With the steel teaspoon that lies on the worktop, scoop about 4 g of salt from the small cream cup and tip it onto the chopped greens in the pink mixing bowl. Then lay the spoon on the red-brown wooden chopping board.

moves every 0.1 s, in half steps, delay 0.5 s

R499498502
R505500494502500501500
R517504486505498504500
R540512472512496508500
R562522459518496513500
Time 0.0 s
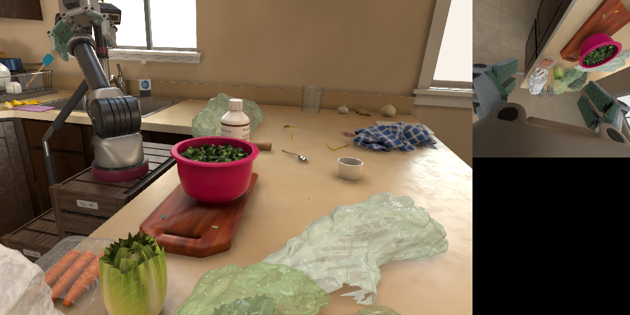C521 R410510452525577441596471503112

R582530451521494515500
R592534455519492514500
R599536462517492514500
R601536468515492513500
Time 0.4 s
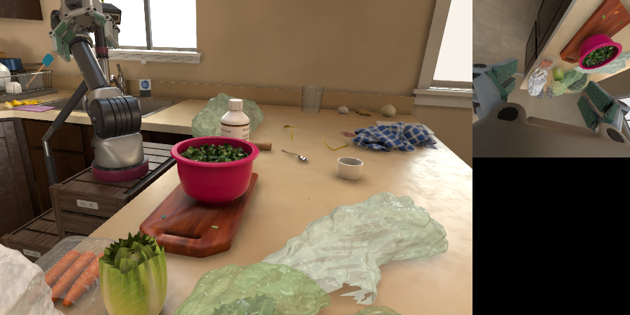C521 R414511449523580445597474503112

R602536477512492510500
R604538487509492511500
R605538495508490509500
R607538502508490507500
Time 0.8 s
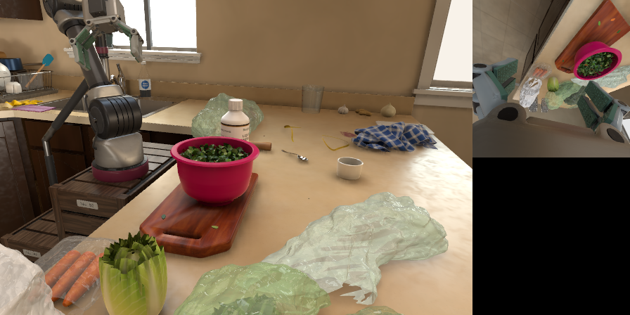C521 R433518439515589458599485505112

R604536511506490505500
R603538518505490507500
R603538525503490505500
R600538534503492503500
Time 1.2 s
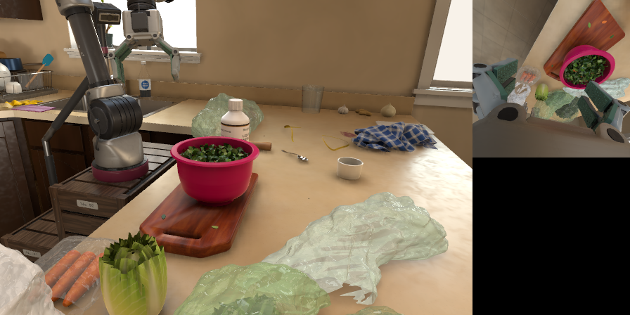C521 R455527435508594466599494509112

R598536542503492503500
R596538548502490501500
R593538554502490501500
R589536559500490500460
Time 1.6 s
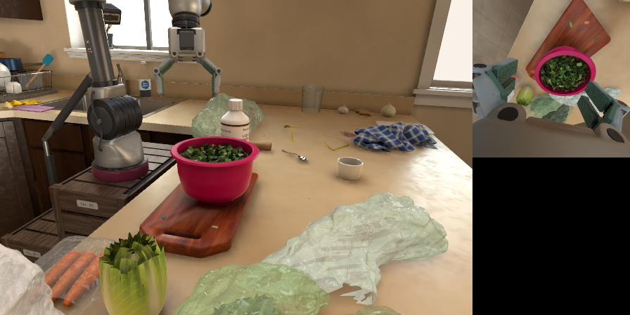C521 R478535438504595470599500515112

R585536563500490500460
R582536571501490498460
R578536575501490498500
R572534578500490497460
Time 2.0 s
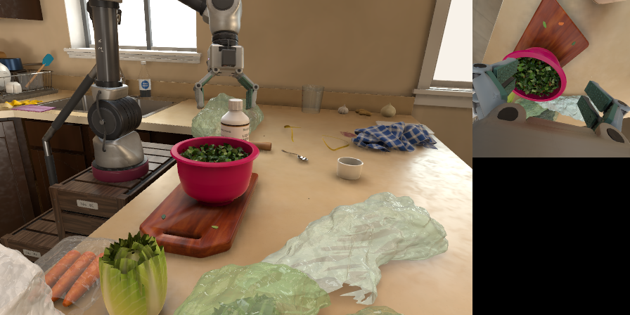C521 R498544447503596471598504521112

R568534583500490497465
R566534586500490497500
R560536589501492496500
R555534592501492496500
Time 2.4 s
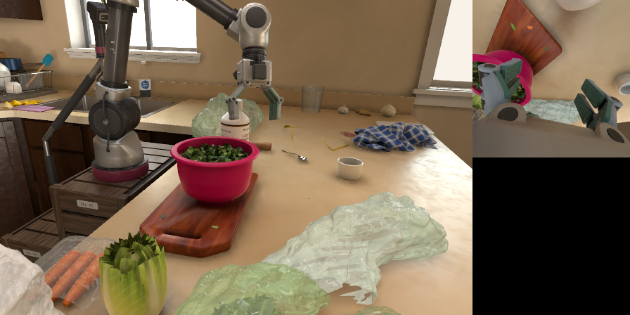C521 R517552461504596471596505528078

R548534597501490496500
R546532600501490496500
R542532602501490496500
R537532604501490496500
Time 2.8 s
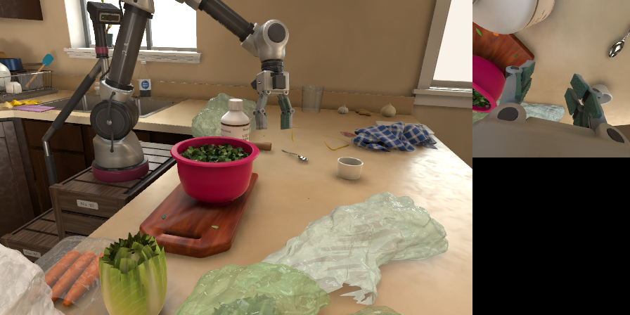C521 R531561478506595470594505534047

R530532600502492494500
R524528592504492495500
R514520573503494497500
R508510549503496497500
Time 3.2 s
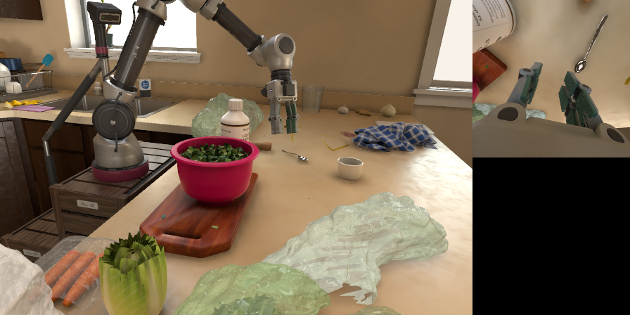C521 R542569499510595470592503540044

R503504524
R499498507
hold
R497496500
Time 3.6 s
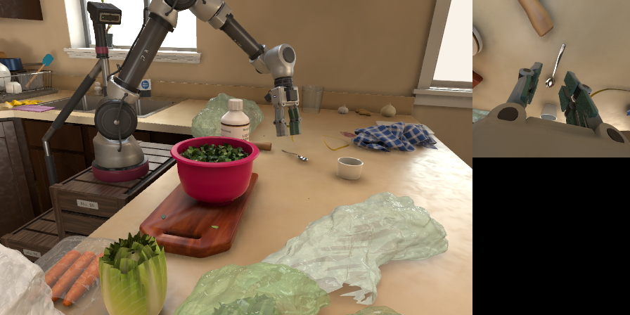C521 R547575518513595470589501545044

hold
hold
hold
R496494499
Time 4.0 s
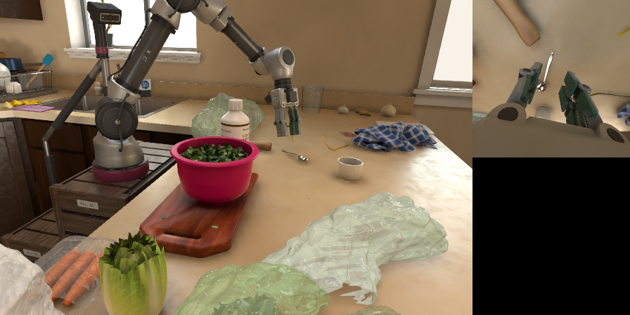C521 R548576521515595472589500546044

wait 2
R498496499
hold
R498498499500500500480
R499506492
R502516483
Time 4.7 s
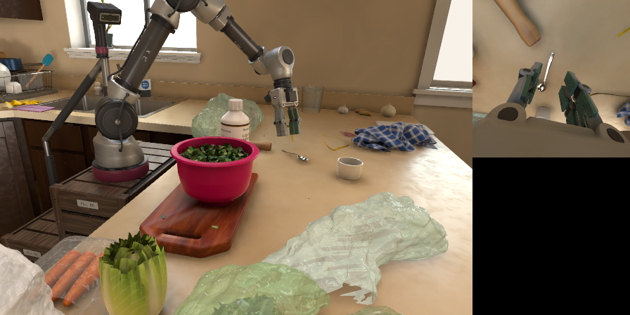C521 R548576521515595472589500546044

R506534471
R510548461
R509546462
R505534473
R500524487
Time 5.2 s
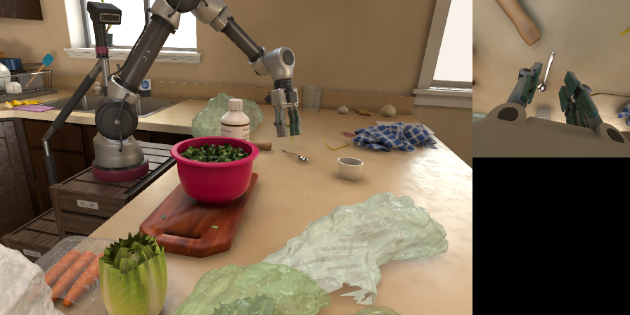C521 R548578519514595472589500546043

R500514494
R500506500
R498502499
R497502500498500499490
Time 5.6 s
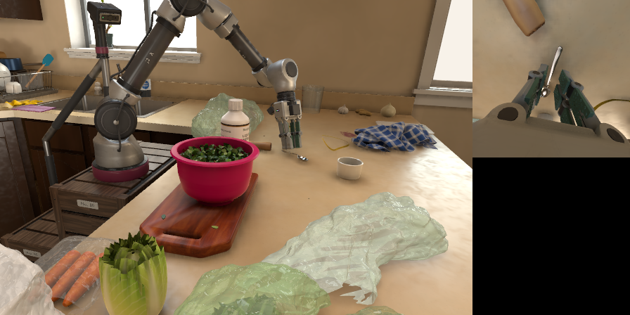C521 R550588512514595472589500545024

R497502500498500499490
R497502500500500500490
hold
hold
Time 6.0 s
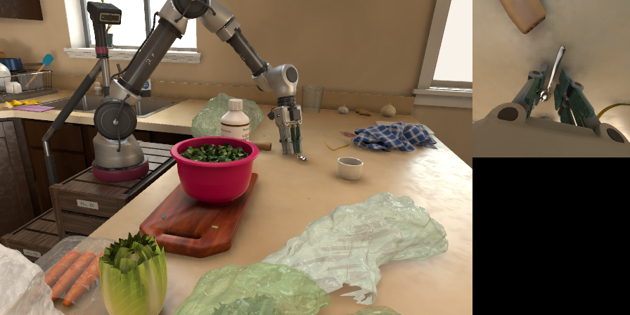C521 R550590511515595472589500545024

R498500499500500500486
hold
hold
hold
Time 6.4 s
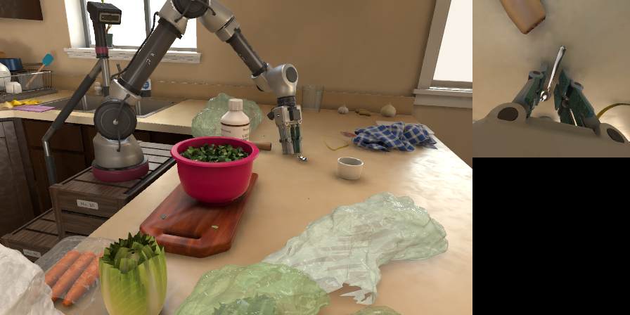C521 R550590512515595471589500545014

hold
hold
hold
hold
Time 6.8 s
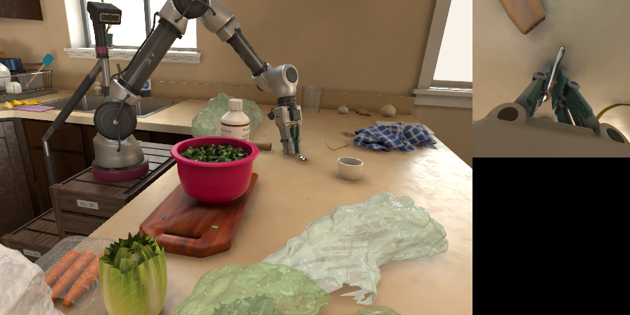C521 R550590512515595472589500545013

hold
R497492500500502500500
R500482500502502501500
R505460497507506504500
R512442492513510506500
R520428486521514510500
R530424481526518512500
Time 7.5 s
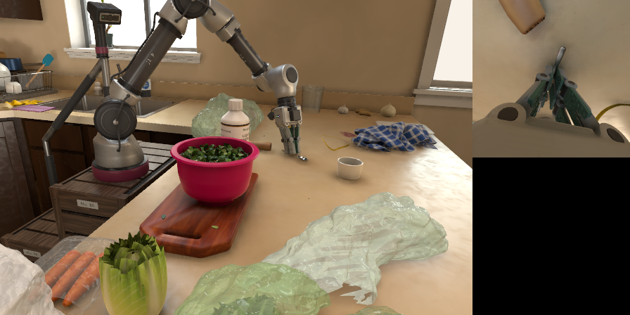C521 R550590512514595472589500545007

R539430470529520512500
R545440463531520511500
R547454458531520511500
R546468455532520509500
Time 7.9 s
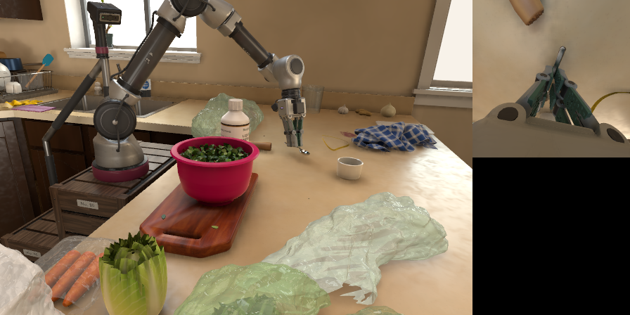C521 R553579510509597480592499539007

R546476453532520509500
R546478450532520506500
R546480450533520505500
R544482449534520503500
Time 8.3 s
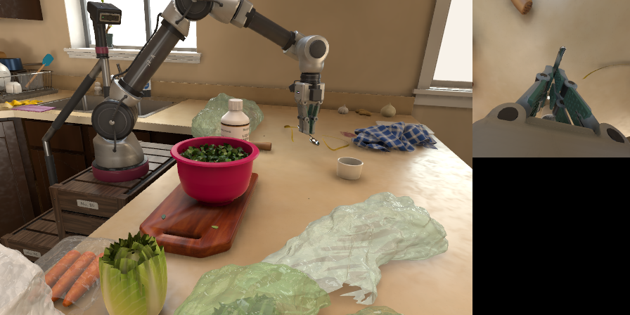C521 R562567503500600501597500525007

R543484447533520502500
R542486449533520502500
R539490449534520500500
R535494451533520499500
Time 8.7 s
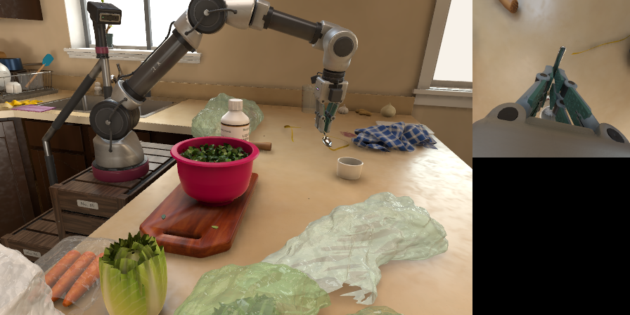C521 R573563493497597524599500511007

R525498458531520498500
R517502468527518497500
R510502477521514497500
R503500487513508498500
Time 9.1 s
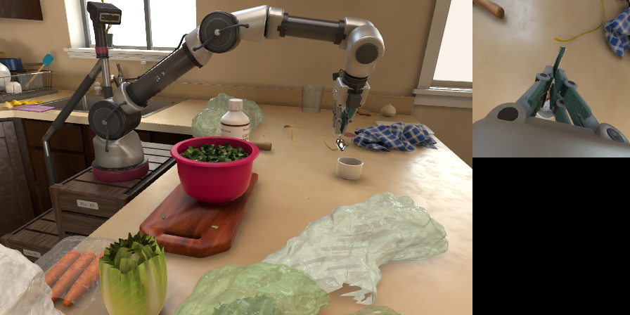C521 R582560482501589546600500497007

hold
hold
R497498500500500500500
hold
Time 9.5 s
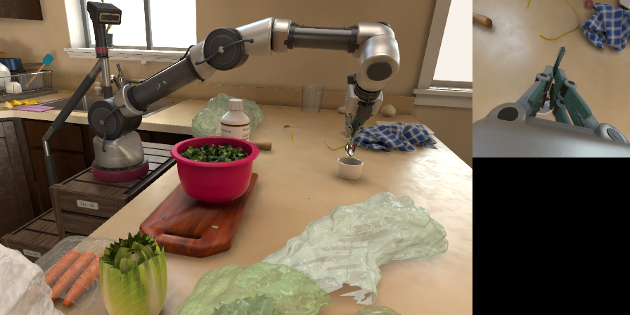C521 R586560474510578562599500485007

hold
hold
R499496504
R499496507
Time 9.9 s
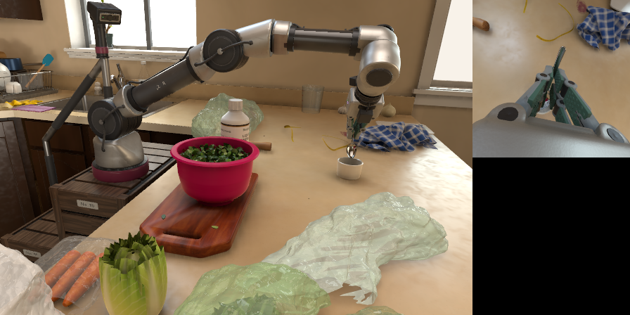C521 R586560473511576564599500483007

hold
hold
hold
R497500500506500500500
R497506497513500498500
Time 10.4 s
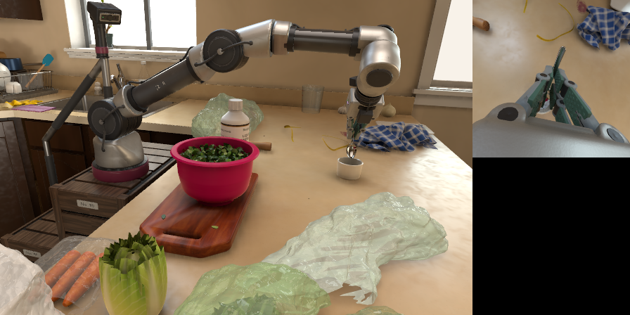C521 R586560474511576564599500483007

R497514492521500497500
R496518489528502495500
R495522488531502495500
R495526490527500497500
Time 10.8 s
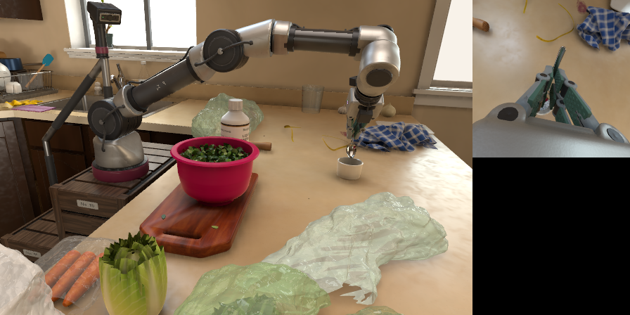C521 R586560474511576564599500484007

R497528495518500497500
R499528502510500498500
R499522504
R498516506497500500500
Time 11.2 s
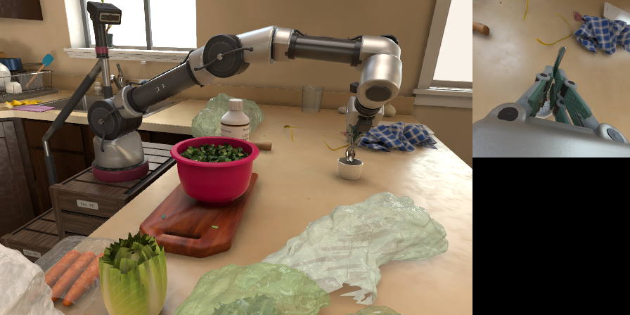C521 R586564472513565575598500483007

R498508506492500501500
R499500507486500501500
R501500508485500503500
R499498510485500503500
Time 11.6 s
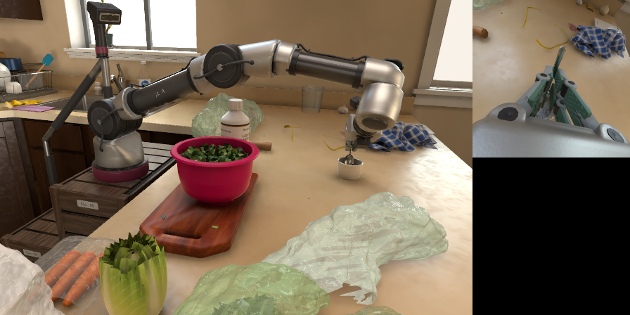C521 R586571471514555582599500483007

R499500507485500503500
R499498507485500503500
R499500507485500503500
R499500507483500501500
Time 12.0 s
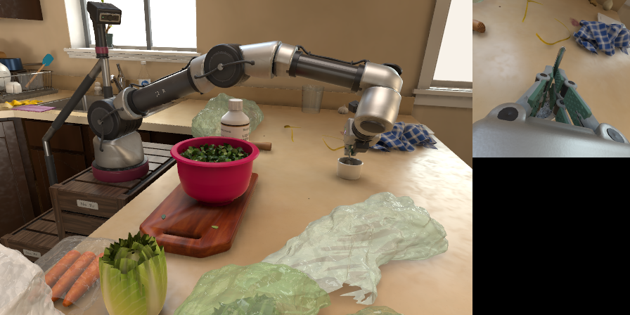C521 R586573472514560579599500483007

R499500504483500501500
R499500504483500501500
R499502507485500503500
R498502506483500504500
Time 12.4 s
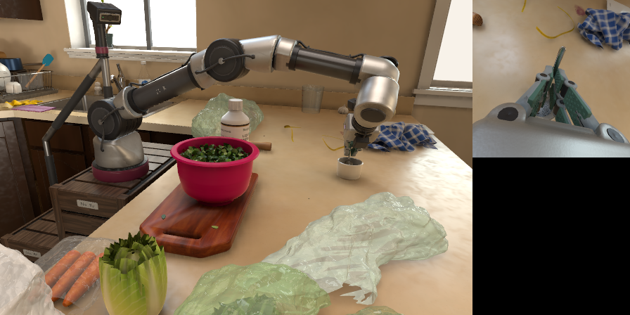C521 R586573473512569572599500483007

R497504503482500503500
R499504502482500503500
R499504502482500503500
R499504502482500503500
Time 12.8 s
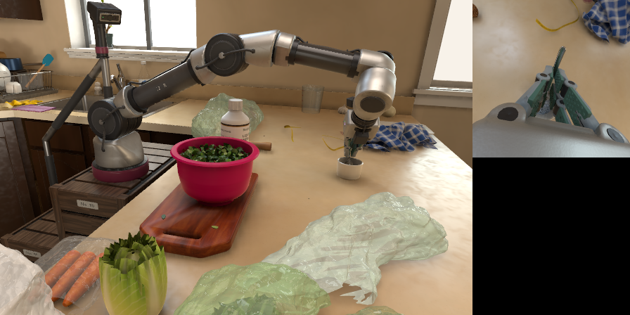C521 R586574474511577563599500483007

R497504500482500503500
R498502499482500503500
R499500502480500501500
R499498504477500502500
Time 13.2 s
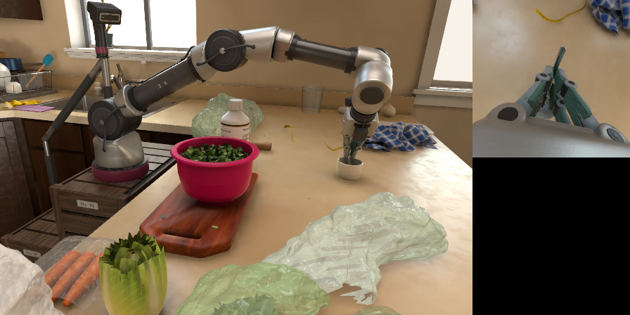C521 R586576475509584553599500483007

R501494508473500503500
R500492513469500505500
R500494516466500505500
R501494517465500504500
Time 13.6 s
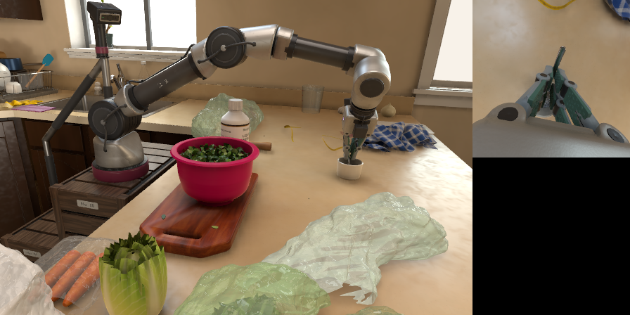C521 R586577474507591542599500483007

R501496517464500506500
R501496517461500506500
R501498517461500506500
R501500517461500506500
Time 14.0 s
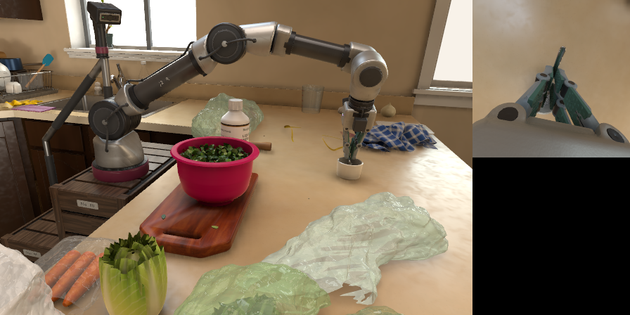C521 R587577476504597523599500483007

R500500516461500506500
R500502516461500506500
R500502516462500504500
R500502513465500504500
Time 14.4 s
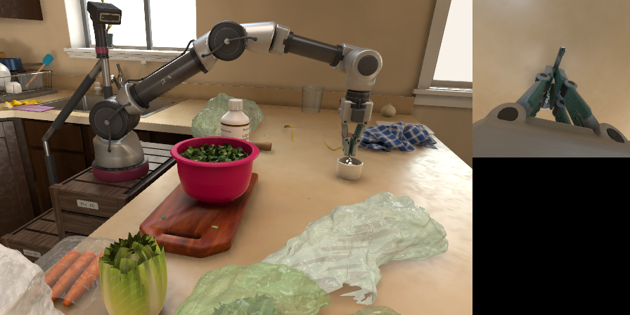C521 R587577479499600497599500483007

R499500510473500503500
R499498504482500503500
R499496502
R497498500497500500500
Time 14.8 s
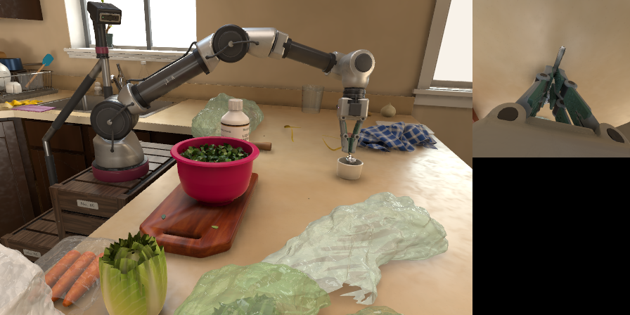C521 R588578482495595470599500483007

R497498500
hold
hold
hold
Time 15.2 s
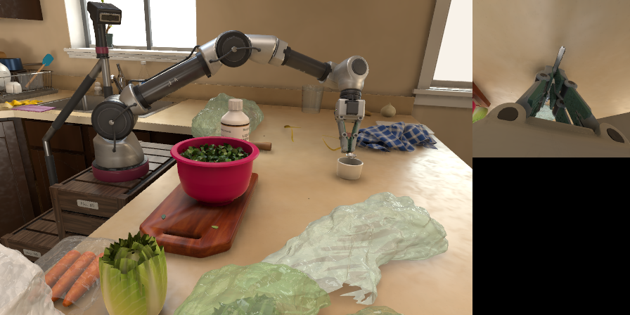C521 R588578484492588454599500483007

R497496497
R497496495
R497496495
hold
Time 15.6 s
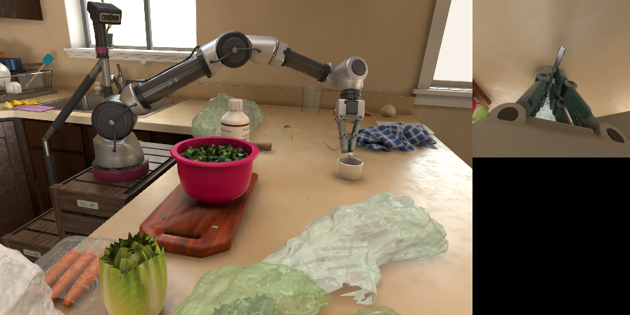C521 R588578484492588453599500483007

hold
R494492498500504500500
R488484492500508500500
R480472483500514500500
R471460475500522500500
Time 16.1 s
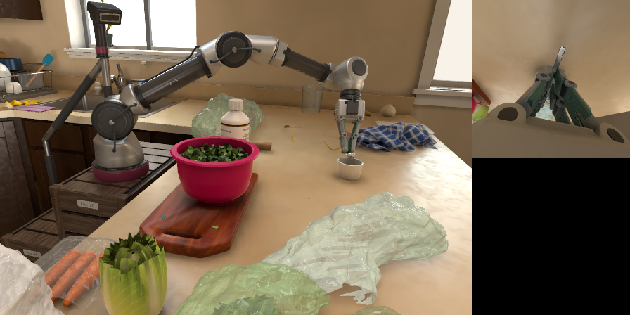C521 R588578483492588453599500483007

R459450465500530500500
R449444456500536500500
R441442449500538500500
R435440447500538503500
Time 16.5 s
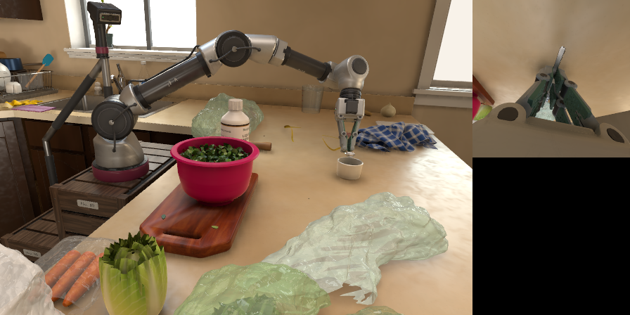C521 R586576481490588454597500477007

R431440443500538503500
R430442440499540502500
R429446439500540500500
R429452439500540500500
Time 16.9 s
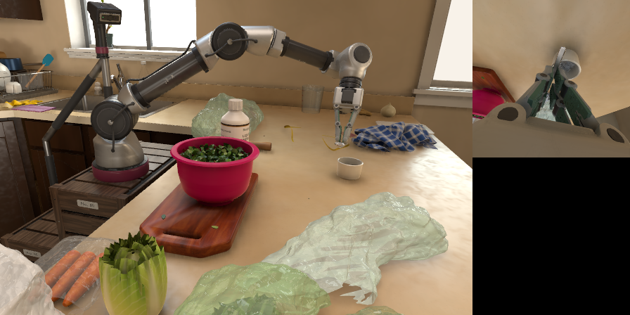C521 R576565473479588458589499455007

R426462436500538503500
R426474436500538503500
R424484435501538498500
R426488436502538494500
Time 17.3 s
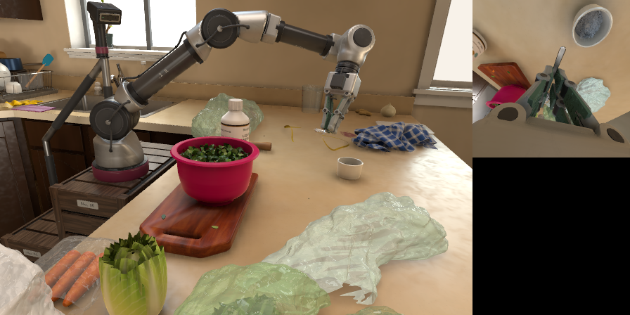C521 R562554461468588466573500432007

R428486440506534487500
R431482446507532482500
R434478448508530478500
R437478451508528475500
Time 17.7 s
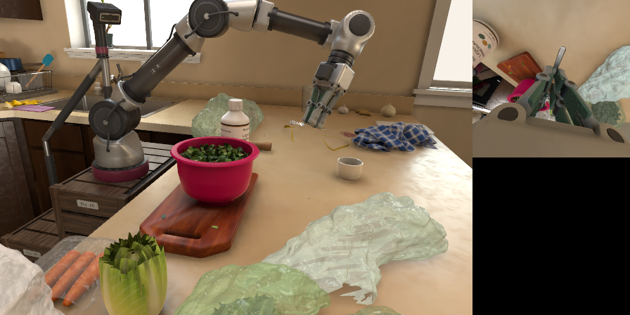C521 R546548447460589476551500414007

R433474452506524471500
R430474453505522470500
R430474458506518468500
R434476464505514467500
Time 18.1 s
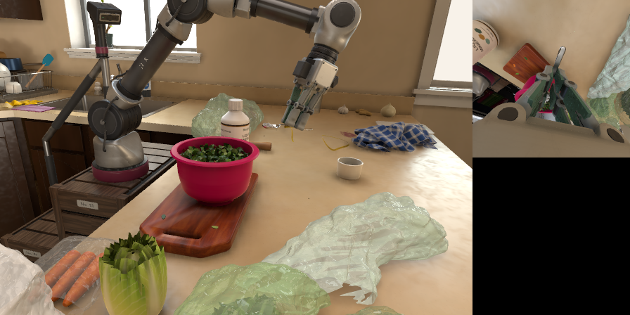C521 R532546435467594490529500404007

R443478474504508464500
R452484485503502463500
R464488493503500463500
R473492498503500463500
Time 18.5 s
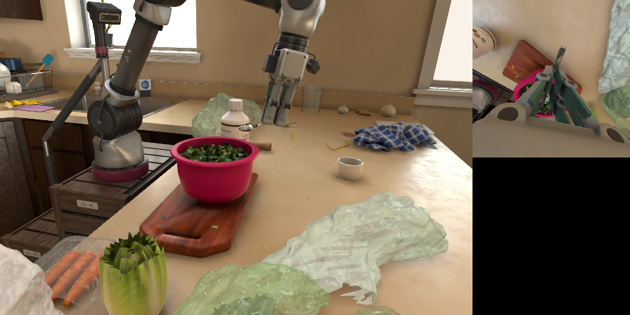C521 R518542425488599499513501401007

R477496499503500463500
R477496499503500463500
R476496500504500461500
R475498502506500463500
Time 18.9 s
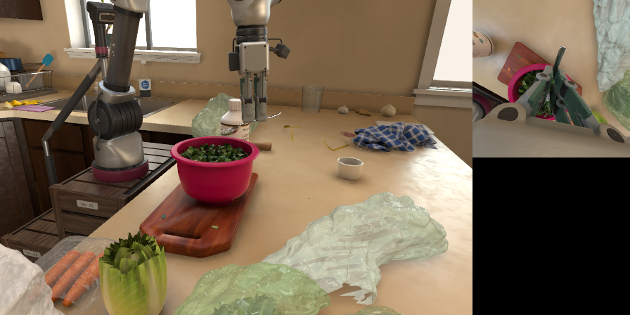C521 R508539421515599502509501400007

R473498501506500463500
R473498501504500464500
R473494501503500463500
R472492502504498461500
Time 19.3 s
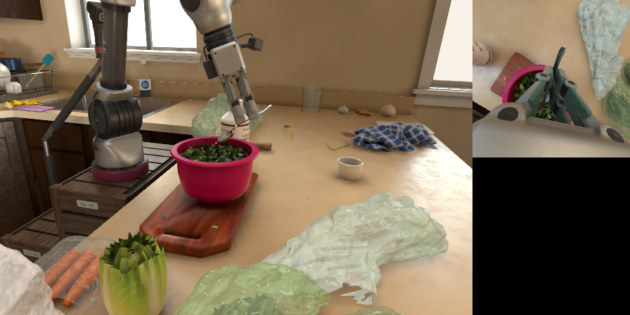C521 R503539421542591504509500400007

R470490501506498463500
R474492499505500467500
R482494500502500476500
R487496502503498484500
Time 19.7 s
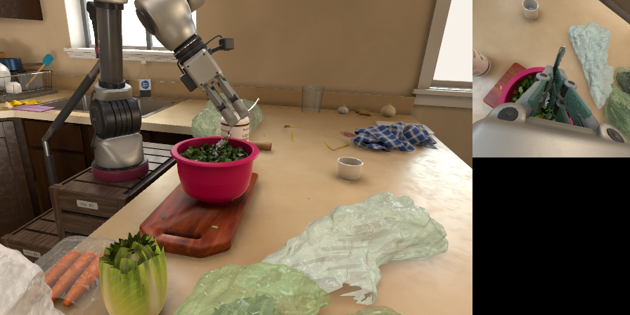C521 R498539420565576506508500400007

R493496502502498491500
hold
hold
hold
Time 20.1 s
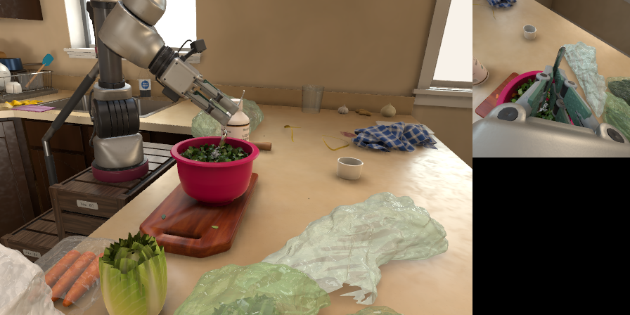C521 R493538420581558507508500400007

hold
R498496506
R499496507
R499496507
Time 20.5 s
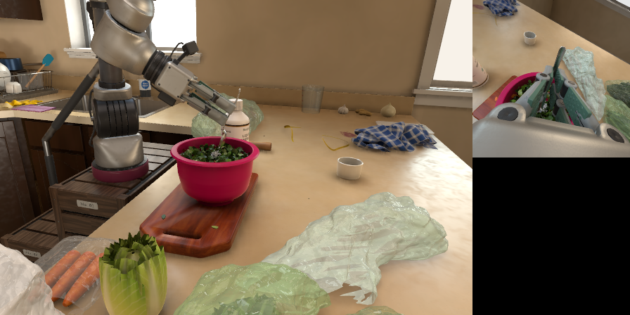C521 R492538420583555508509501400007

hold
hold
hold
R502492504499502504500
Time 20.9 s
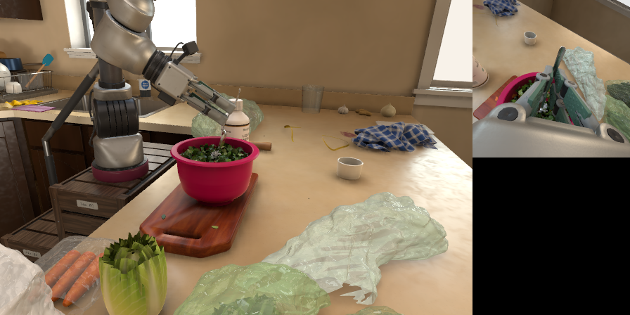C521 R492537420583555508509501400007

R504488501498506509500
R505480494498510517500
R505474485498514524500
R502472473498516530500
R497476461498518533500
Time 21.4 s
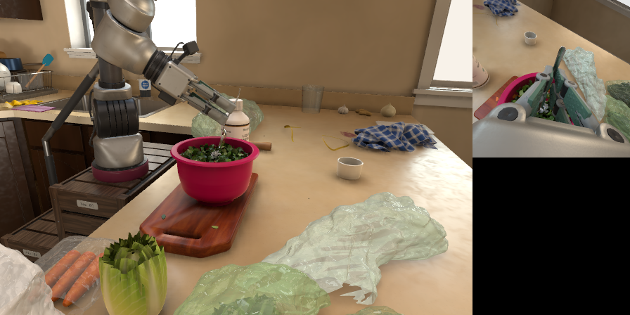C521 R493538420583555508509501400007

R489488448500520534500
R484498442500520534500
R483504437502520534500
R481508436502520534500
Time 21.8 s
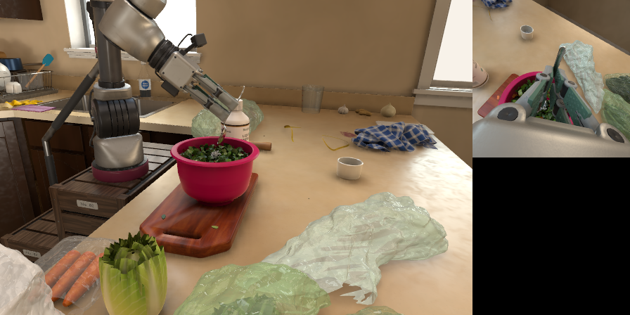C521 R494534418575566502502501400007

R480512435502520534500
R477512435504520535500
R475514434507520535500
R475518434508520533500
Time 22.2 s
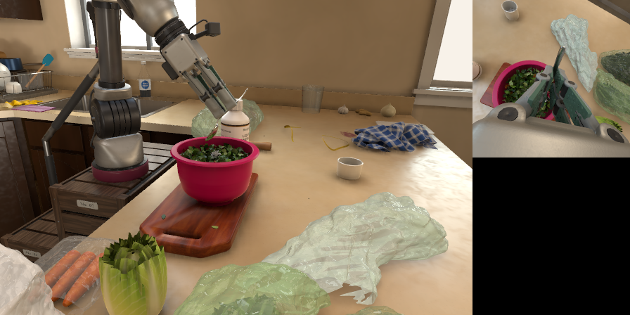C521 R491533407556583494488501401007

R477526444509518532500
R478538455511518533500
R477560472511518533500
R478584486512518532500
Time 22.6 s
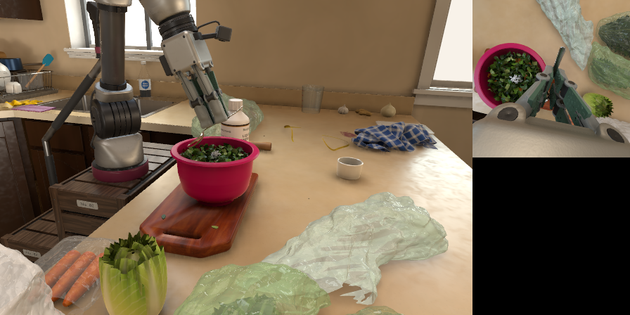C521 R487535393533594492474501403007

R477598499514518530500
R475604505514518530500
R472606508515518529500
R474604509515516526500
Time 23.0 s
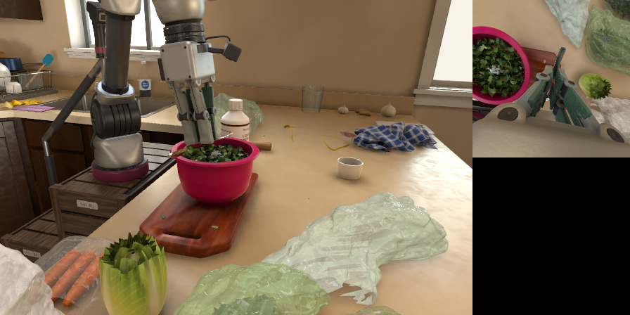C521 R483542381509600497461501408007

R477588509511512520500
R481568507508510515500
R485544505505506510500
R490524505
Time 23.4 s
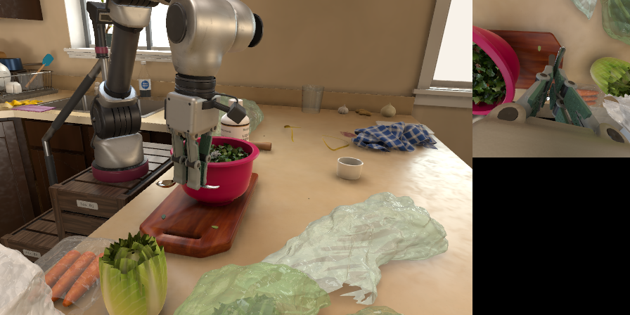C521 R478564380487599508449501414007

R495510506
R496506505
R496506505
hold
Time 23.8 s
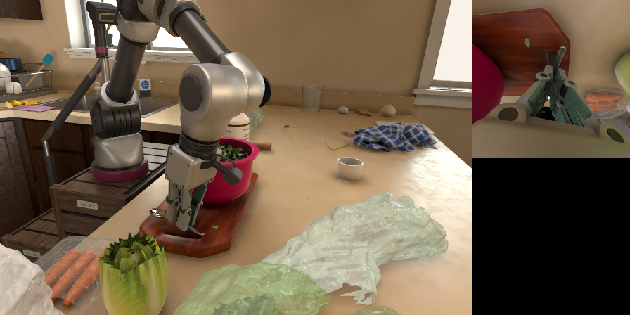C521 R473582382475595519441500419007

hold
R499496502500500500500
hold
hold
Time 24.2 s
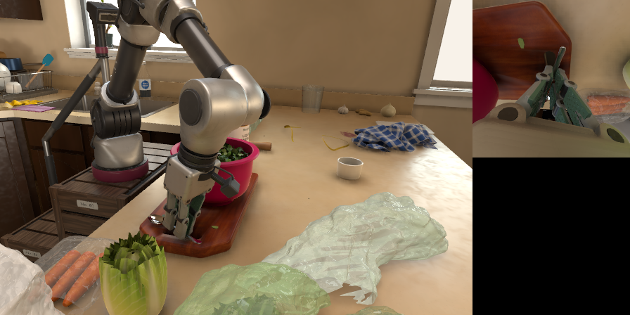C521 R473584382475595518441500419007

hold
R499496504500500500517
hold
hold
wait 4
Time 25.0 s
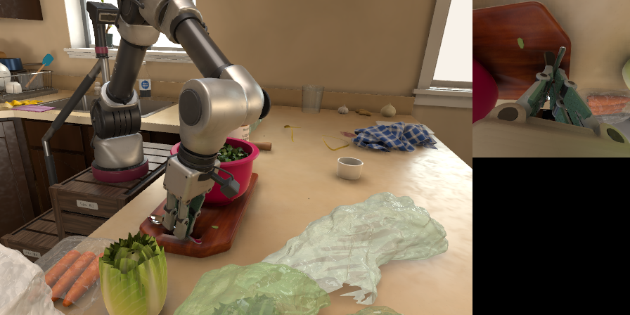C521 R473584382475595518441500419007

R500496503
R502492501
R507474498502500501500
R511450494
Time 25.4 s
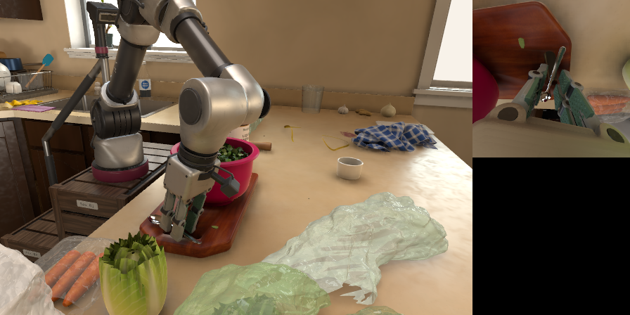C521 R473584382475595518441500419024

R519428487
R522412484500500500540
R526404483500500500540
R527400481500500500540
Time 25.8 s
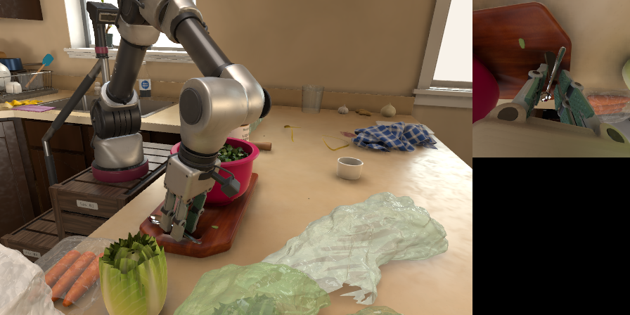C521 R473583382475595519441500419024

R527402481500500500540
R526404483500500500540
R519422487500500500540
R514448493500500500540
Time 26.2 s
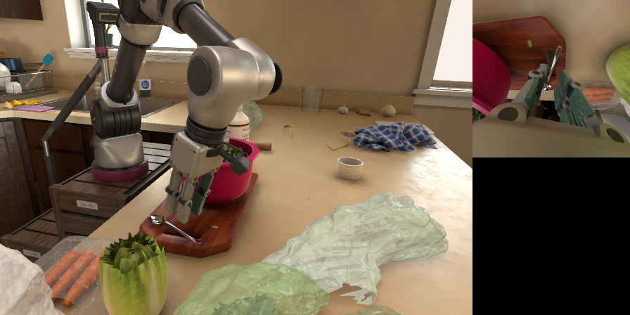C521 R478567378474595519441500419024

R507472498502500501540
R502486501502500501539
hold
hold
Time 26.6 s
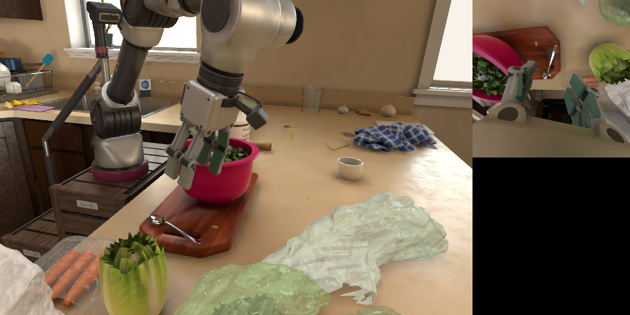C521 R483547374475595519442500419064

hold
hold
hold
hold
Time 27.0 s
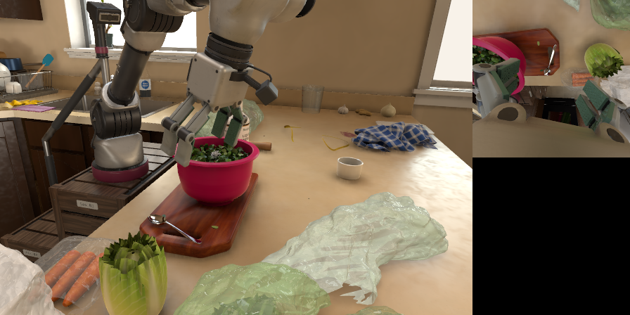C521 R485542373474595519442501419112

hold
hold
hold
hold
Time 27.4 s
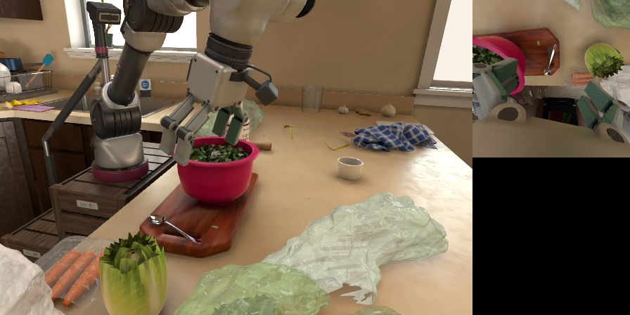C521 R485543373474595519442501419112

hold
hold
hold
hold
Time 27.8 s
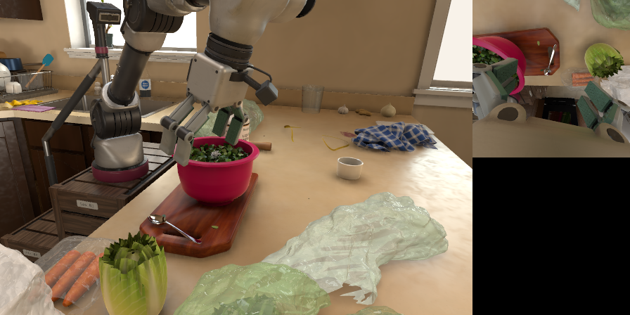C521 R485543373474595519442501419112

done
